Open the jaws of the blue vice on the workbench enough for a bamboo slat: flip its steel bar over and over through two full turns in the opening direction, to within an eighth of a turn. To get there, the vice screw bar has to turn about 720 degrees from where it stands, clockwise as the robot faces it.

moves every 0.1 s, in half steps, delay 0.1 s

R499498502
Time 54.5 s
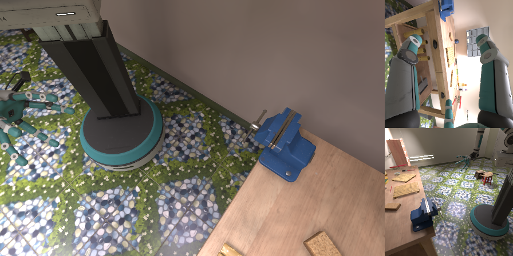C563 R405619308589527462475458412158t500410647i585472647m553573647r447573647l415472647e354502352

R512502507498498501500
R535508515494496502500
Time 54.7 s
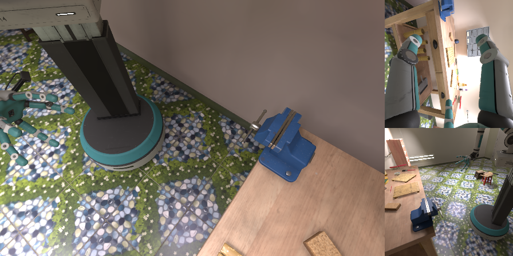C563 R406619308589527462475458413158t500410647i585472647m553573647r447573647l415472647e354502352

R562514526490492503500
R582520532489490505500
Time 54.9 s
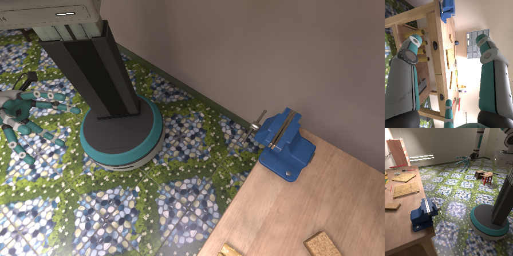C563 R411620310589526464478456413158t500410647i585472647m553573647r447573647l415472647e357503351

R592522538487488506500
R595522539487488506500
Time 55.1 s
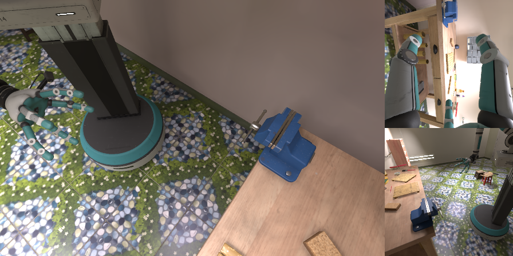C563 R421622314590527466482451414158t500410647i585472647m553573647r447573647l415472647e363504348

R594524537487488506500
R592522538487488504500
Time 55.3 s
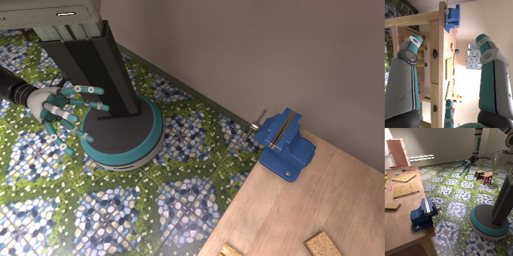C563 R431625318591527469487447416158t500410647i585472647m553573647r447573647l415472647e371506346

R592522538487488504500
R592522538487488506500
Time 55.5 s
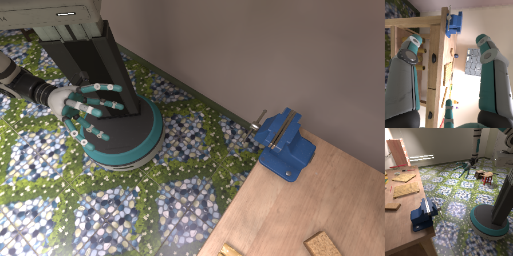C563 R442628322592527472492442419158t500410647i585472647m553573647r447573647l415472647e380509345

R592522538487488506500
R592522538487488504500
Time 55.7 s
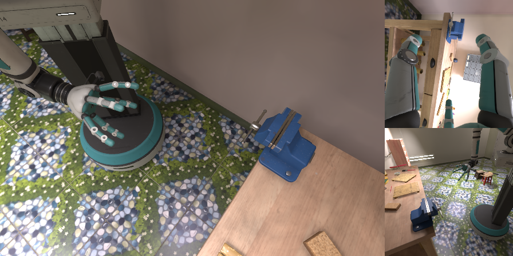C563 R450630325592528474496439421158t500410647i585472647m553573647r447573647l415472647e390511346

R592522538487486504500
R592522538487488506500
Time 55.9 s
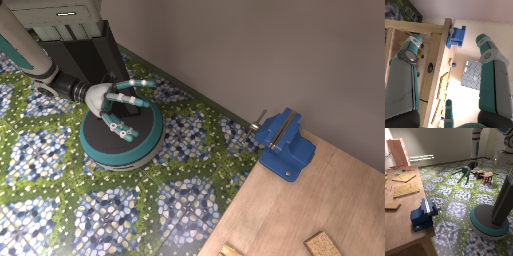C563 R463633330593528478502434425158t500410647i585472647m553573647r447573647l415472647e400513348

R592522538487488506500
R592520538487488506500
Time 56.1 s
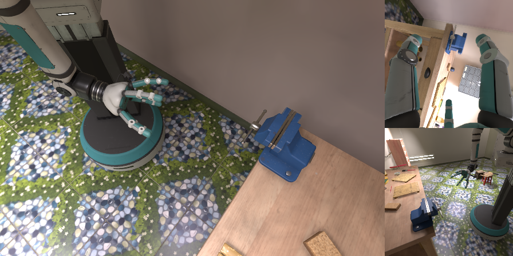C563 R473636334594529481507431428158t500410647i585472647m553573647r447573647l415472647e409516351

R592522538487488506500
R592522538487488506500
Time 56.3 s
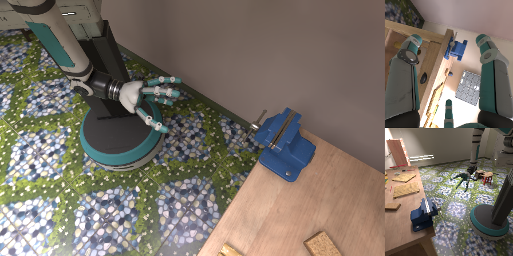C563 R484639338594530484512427432158t500410647i585472647m553573647r447573647l415472647e417518355

R592522538487488506500
R592520538487488504500
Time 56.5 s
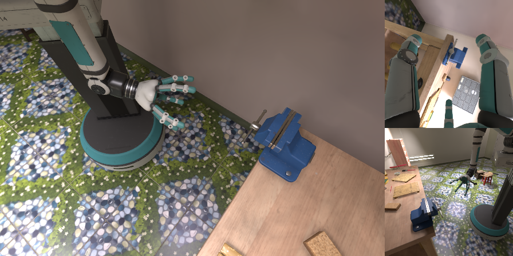C563 R492641342594531486515425435158t500410647i585472647m553573647r447573647l415472647e424520359

R592520538487488504500
R592522536487488506500
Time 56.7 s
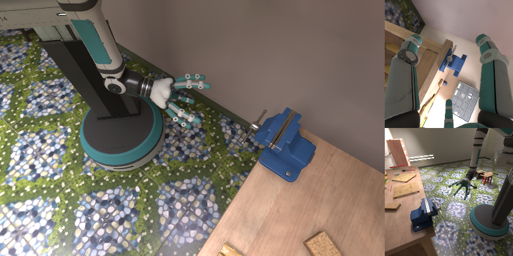C563 R505644347594532489520422441158t500410647i585472647m553573647r447573647l415472647e430523364

R592522536487488506500
R592520538487488506500
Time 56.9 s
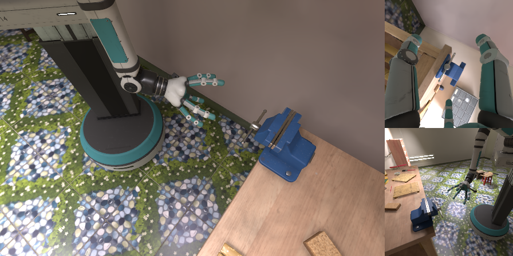C563 R515647351594534492525419446158t500410647i585472647m553573647r447573647l415472647e435526368

R578518534489488505500
R559512525491492505500
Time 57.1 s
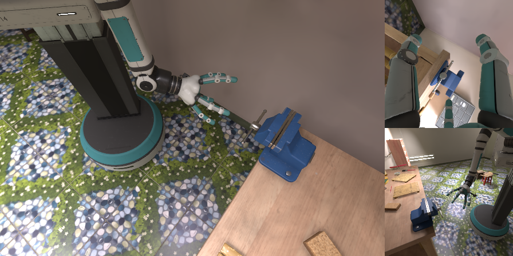C563 R523649354593535494528418450158t500410647i585472647m553573647r447573647l415472647e440529372

R534506515494496502500
R510500507498498501500
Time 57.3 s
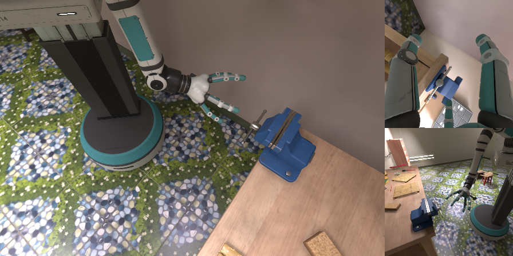C563 R531651357593537496531416455158t500410647i585472647m553573647r447573647l415472647e443531375

R499498502
hold
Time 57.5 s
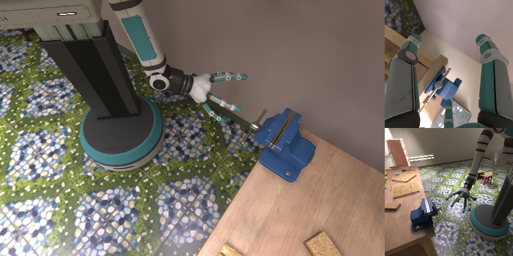C563 R532652358593537496531416455158t500410647i585472647m553573647r447573647l415472647e443532376

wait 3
R496496501
hold
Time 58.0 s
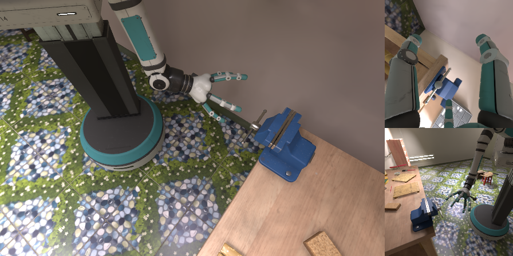C563 R532651357593537496532416455158t500410647i585472647m553573647r447573647l415472647e443532376

R497496503
hold
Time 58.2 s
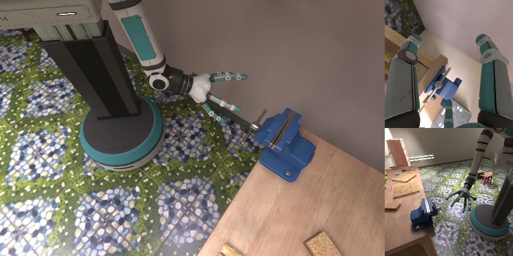C563 R532651357593537496531416455158t500410647i585472647m553573647r447573647l415472647e443532376

hold
R510498491
R524500481
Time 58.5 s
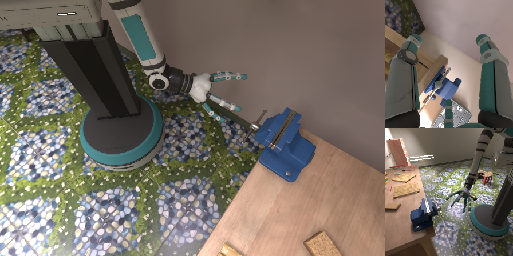C563 R532651358593537496531416455158t500410647i585472647m553573647r447573647l415472647e443532376

R533502470
R536502460
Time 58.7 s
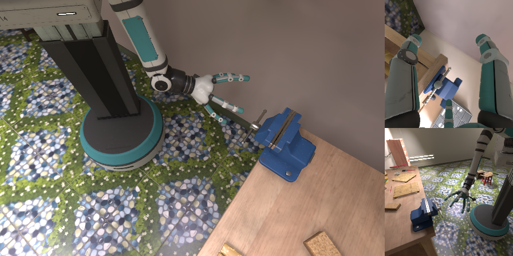C563 R534651355593537496531416455158t500410647i585472647m553573647r447573647l415472647e443533375

R533506455
R526510453
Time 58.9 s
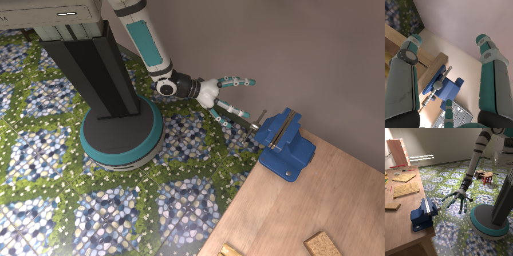C563 R539652351593537496532416455158t500410647i585472647m553573647r447573647l415472647e444536374

R512518455
R501524460
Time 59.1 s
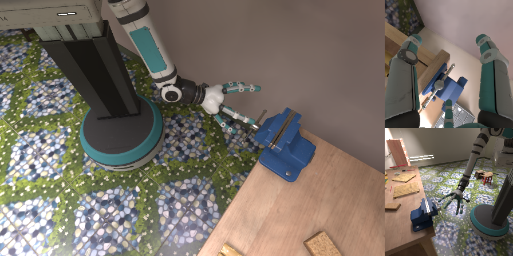C563 R542654346593537496532416455158t500410647i585472647m553573647r447573647l415472647e443539372

R491534467
R485544477
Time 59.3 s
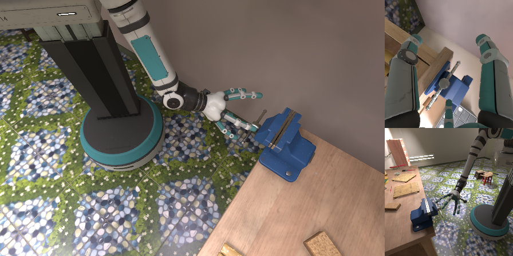C563 R543656341593537497532416455158t500410647i585472647m553573647r447573647l415472647e443543369

R488552489
R495558497
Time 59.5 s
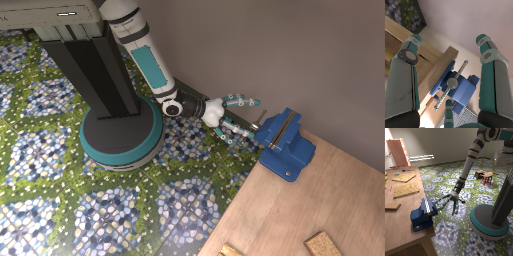C563 R541661338593537497532416455158t500410647i585472647m553573647r447573647l415472647e443548367

R503566512
R512574526r499495502
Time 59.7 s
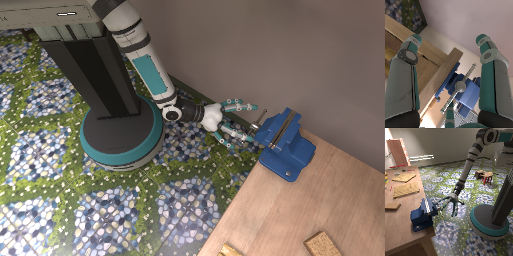C563 R541667337593536496531416456158t500410647i585472647m553573647r450578645l415472647e443554366

R524566541r500492503
R534552553r501490504
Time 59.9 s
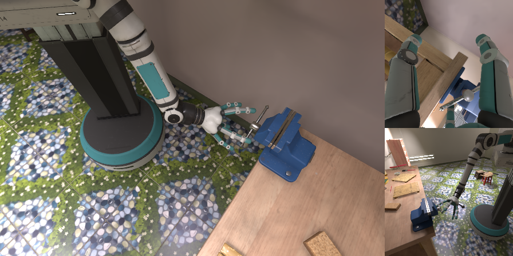C563 R542673339593536496531416456158t500410647i585472647m553573647r448581644l415472647e444562368

R539530564r502487505
R543510569r502485506
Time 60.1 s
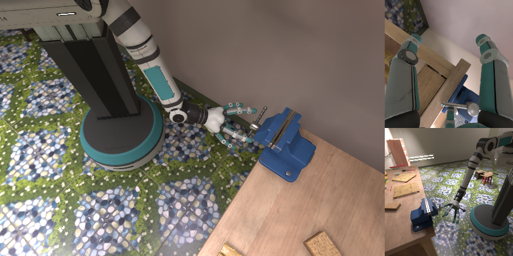C563 R546680344593536495531416456158t500410647i585472647m553573647r446582643l415472647e446568371

R543488569r503483506
R540468566r506483507
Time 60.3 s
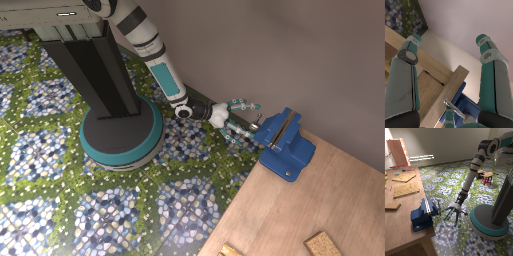C563 R550682349593536495530416456158t500410647i585472647m553573647r444581643l415472647e448569376

R533446557r509484507
R525432545r509486506
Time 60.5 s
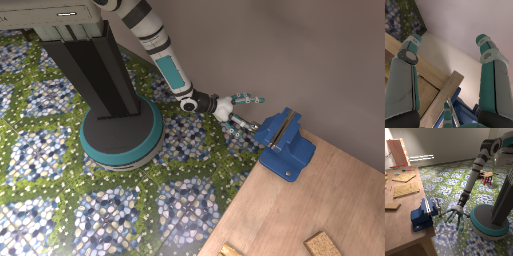C563 R555679357593537495531416455158t500410647i585472647m553573647r439573644l415472647e451567380

R514420527r510491505
R503414510r509497503
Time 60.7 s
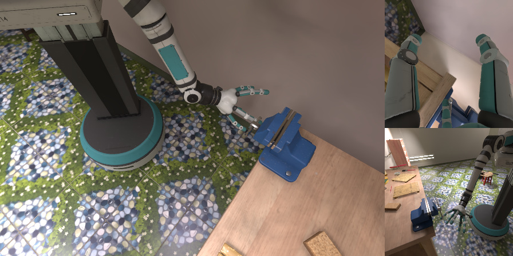C563 R558673361593537496531417454158t500410647i585472647m553573647r442564648l415472647e452561383

R488416489r507504501
R477422471r504510499
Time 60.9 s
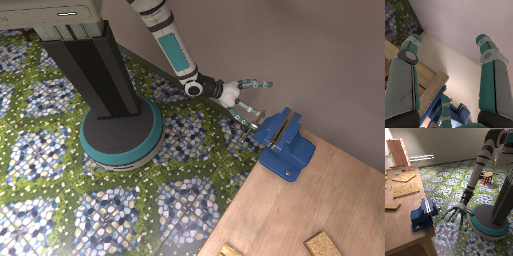C563 R558665363593537496531417454155t500410647i585472647m553573647r447555651l415472647e452553384

R466438456r500515497
R457454444r496518495
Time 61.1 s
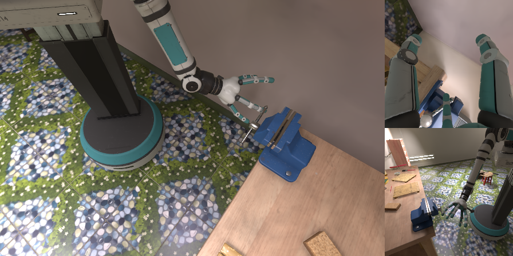C563 R557659361593537496532417454152t500410647i585472647m553573647r452554652l415472647e450545382

R453474437r492522493
R451496433r487522491
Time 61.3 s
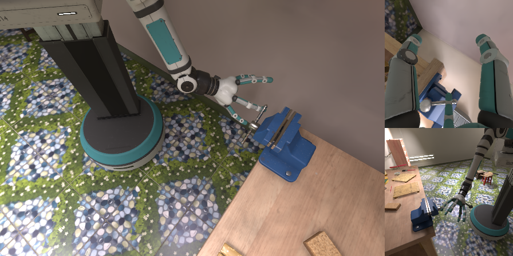C563 R552653355593537497532417455151t500410647i585472647m553573647r460558652l415472647e447541379

R453522432r483523490
R460540441r477520489
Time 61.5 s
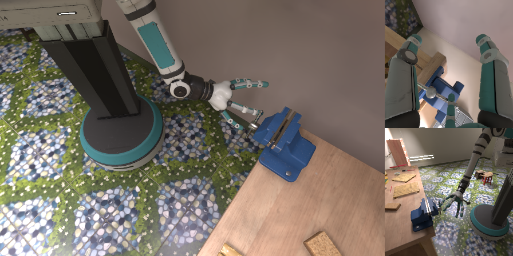C563 R546652349593537497532416456153t500410647i585472647m553573647r464565651l415472647e445540374

R470558454r474517489
R478570469r476511489
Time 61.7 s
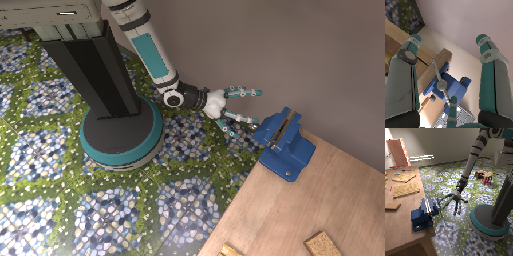C563 R542656343593537496531415457158t500410647i585472647m553573647r461575648l415472647e443543370

R490576486r479506491
R500578506r484500494
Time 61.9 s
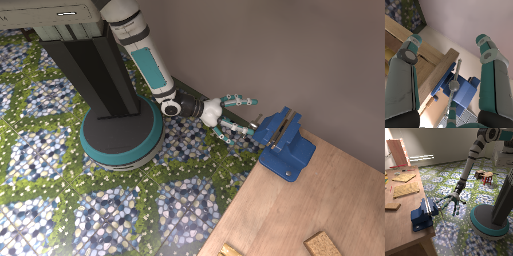C563 R540664339593536496531415457158t500410647i585472647m553573647r450584643l415472647e443550367

R512570528r491496499
R522560541r496492503
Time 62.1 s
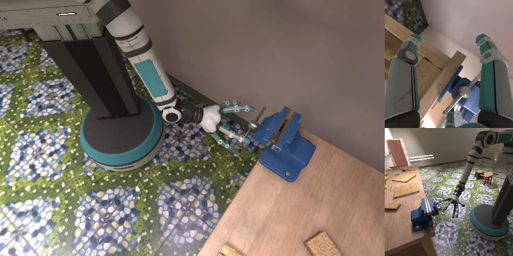C563 R541672339593536496531415457158t500410647i585472647m553573647r441589638l415472647e444558367

R533544555r500487506
R541528563r504484509
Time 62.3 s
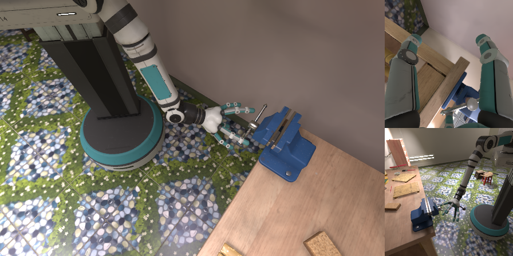C563 R543679343593536496531416456158t500410647i585472647m553573647r436589635l415472647e445565369

R545504568r508481511
R543482571r511480512
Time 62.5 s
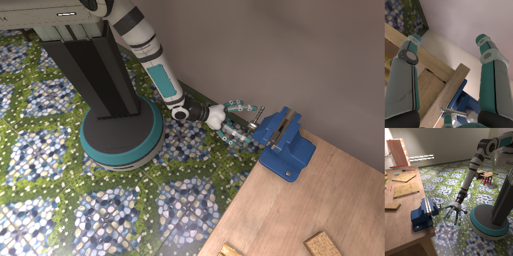C563 R548682349593536496531416456158t500410647i585472647m553573647r432585636l415472647e448569374

R540458566r513479512
R533442557r515481511
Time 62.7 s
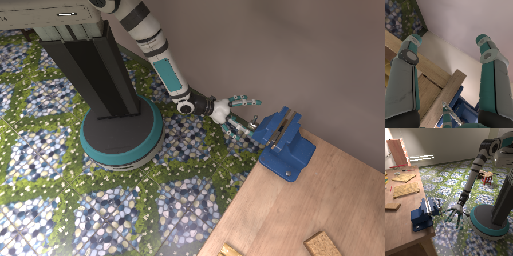C563 R552681355593537496531416455158t500410647i585472647m553573647r433579639l415472647e450568378

R522428539r517485509
R511418522r516491506
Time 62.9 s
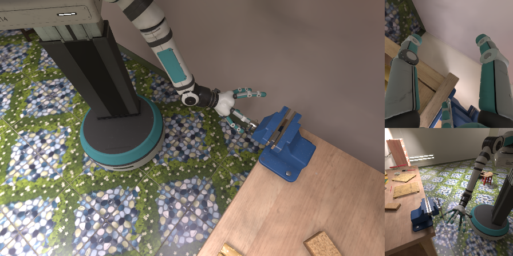C563 R556676361593537496531417454158t500410647i585472647m553573647r437568645l415472647e452563382

R499414502r513498503
R485418485r508505501
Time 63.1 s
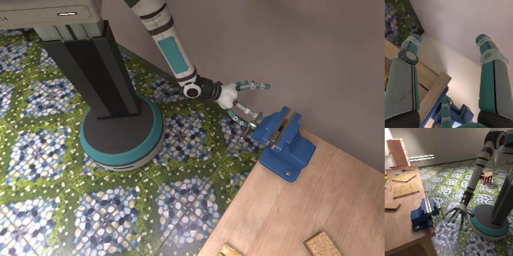C563 R557670363593537496531417454158t500410647i585472647m553573647r443559649l415472647e452555384

R474428468r503511499
R464440454r499516497
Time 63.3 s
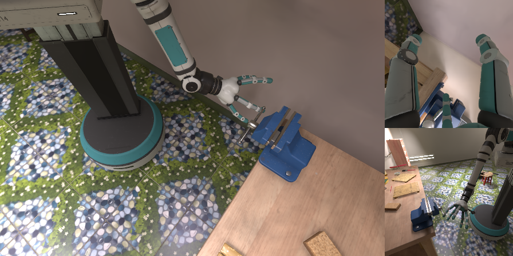C563 R557662363593537496532417454152t500410647i585472647m553573647r451553652l415472647e451547383

R456458442r496521494
R452478435r491523492
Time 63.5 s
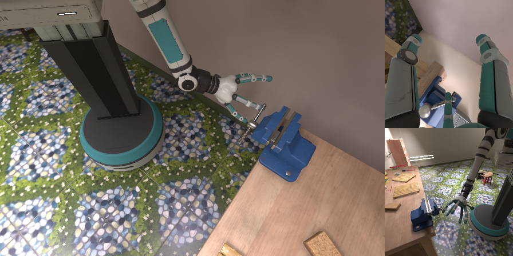C563 R552654358593537497532417455149t500410647i585472647m553573647r460555653l415472647e448541380

R451504433r485524491
R454524434r478522490
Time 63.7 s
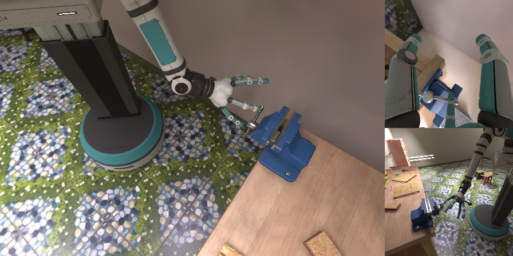C563 R547652352593537497532416456151t500410647i585472647m553573647r466562652l415472647e446539376

R464538448r474519489
R476544461r472515488
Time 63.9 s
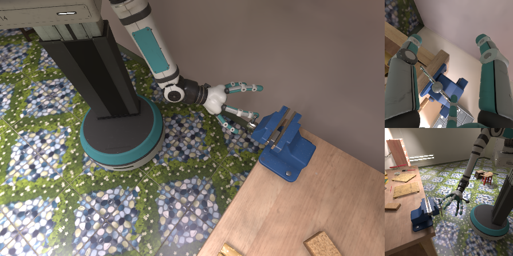C563 R542654346593537496531416457157t500410647i585472647m553573647r467572650l415472647e444541372

R485542475r477510489
R488532487r482505492
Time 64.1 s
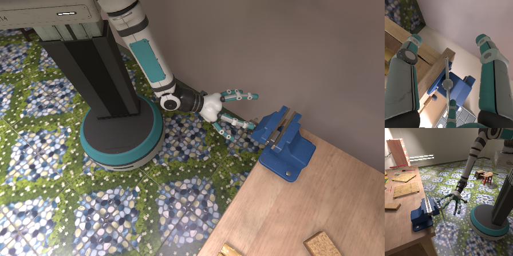C563 R540659342593537496531416457158t500410647i585472647m553573647r453581645l415472647e443545368

R493516496r489501496
Rr494497500
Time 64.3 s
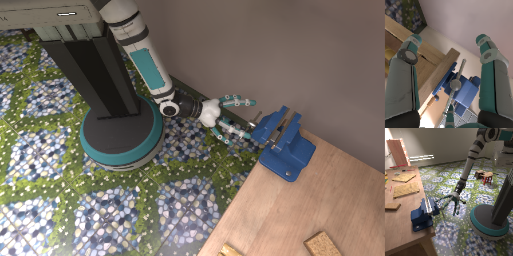C563 R539663340593537496532416456158t500410647i585472647m553573647r442585639l415472647e443548367

R496496501r498495502
Rr501493504
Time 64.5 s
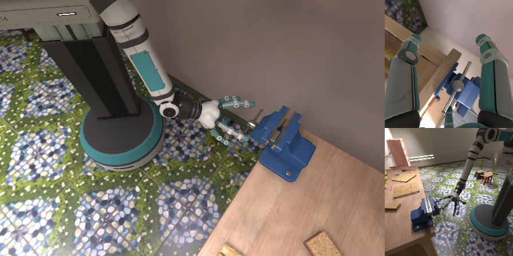C563 R539664340593537496532416456158t500410647i585472647m553573647r438585639l415472647e443549367

R496496501r503491505
R489490505r505491505
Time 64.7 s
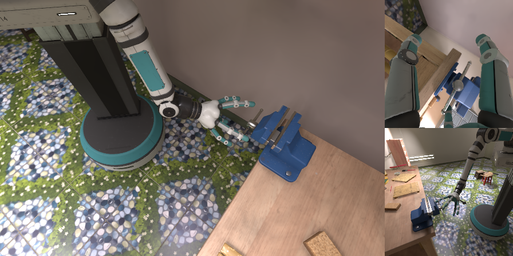C563 R539664340593537496532416456158t500410647i585472647m553573647r438583640l415472647e443549367

R478484509r506490505
R462478513r507491505
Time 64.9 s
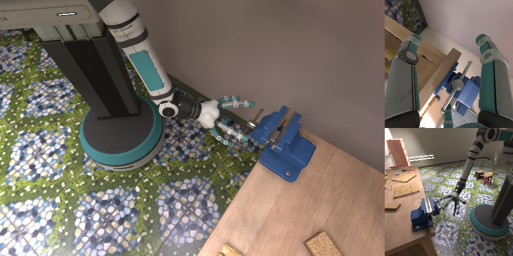C563 R538663340593537496532416455158t500410647i585472647m553573647r440578643l415472647e442548367

R449474517r506493504
R435472521r504497502
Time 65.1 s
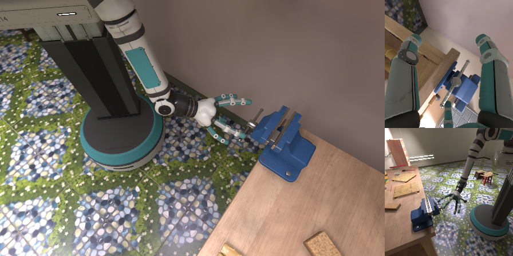C563 R534661341593537496532416455158t500410647i585472647m553573647r444573645l415472647e441545366

R427472521r502501500
R425474522r500503499
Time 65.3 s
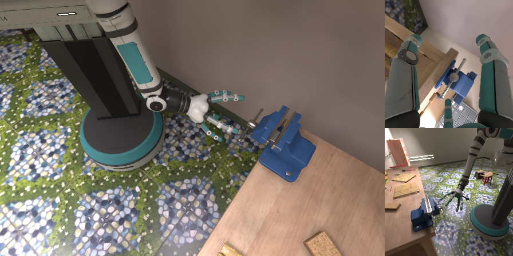C563 R527659343593537496532416455158t500410647i585472647m553573647r447570647l415472647e440540366

R431478522
R445484518
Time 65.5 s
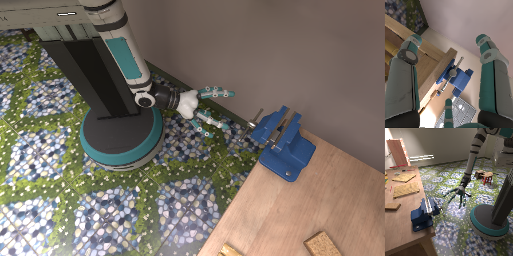C563 R519656345593537496532416455158t500410647i585472647m553573647r448571647l415472647e437535365

R462488513
R481494507
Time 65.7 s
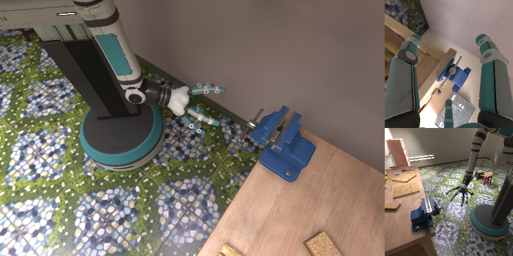C563 R513654347593537496531416455158t500410647i585472647m553573647r447572647l415472647e435532364

hold
R498498501
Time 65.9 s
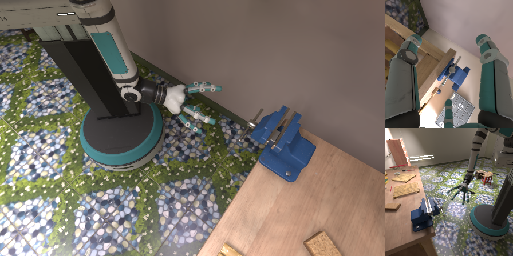C563 R511654348593537496531416455158t500410647i585472647m553573647r447572647l415472647e435531364

hold
hold
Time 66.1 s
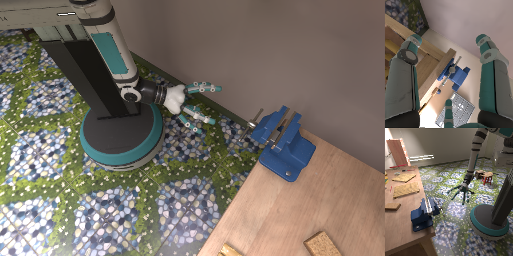C563 R511654348593537496532416455158t500410647i585472647m553573647r447572647l415472647e435531364

hold
hold
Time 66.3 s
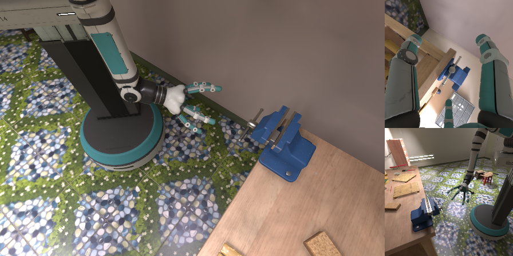C563 R511654348593537496531416455158t500410647i585472647m553573647r447572647l415472647e435531364

hold
hold
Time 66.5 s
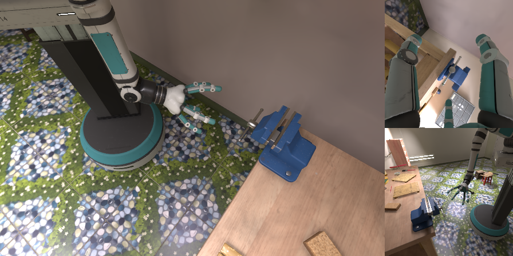C563 R511654348593537496531416455158t500410647i585472647m553573647r447572647l415472647e435531364

hold
hold
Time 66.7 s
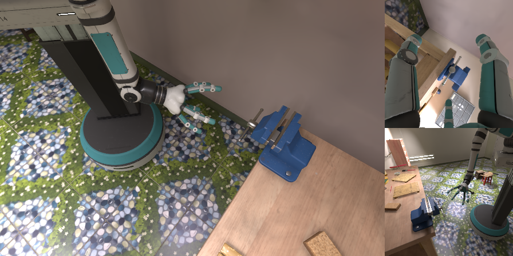C563 R511654348593537496531416455158t500410647i585472647m553573647r447572647l415472647e435531364

done
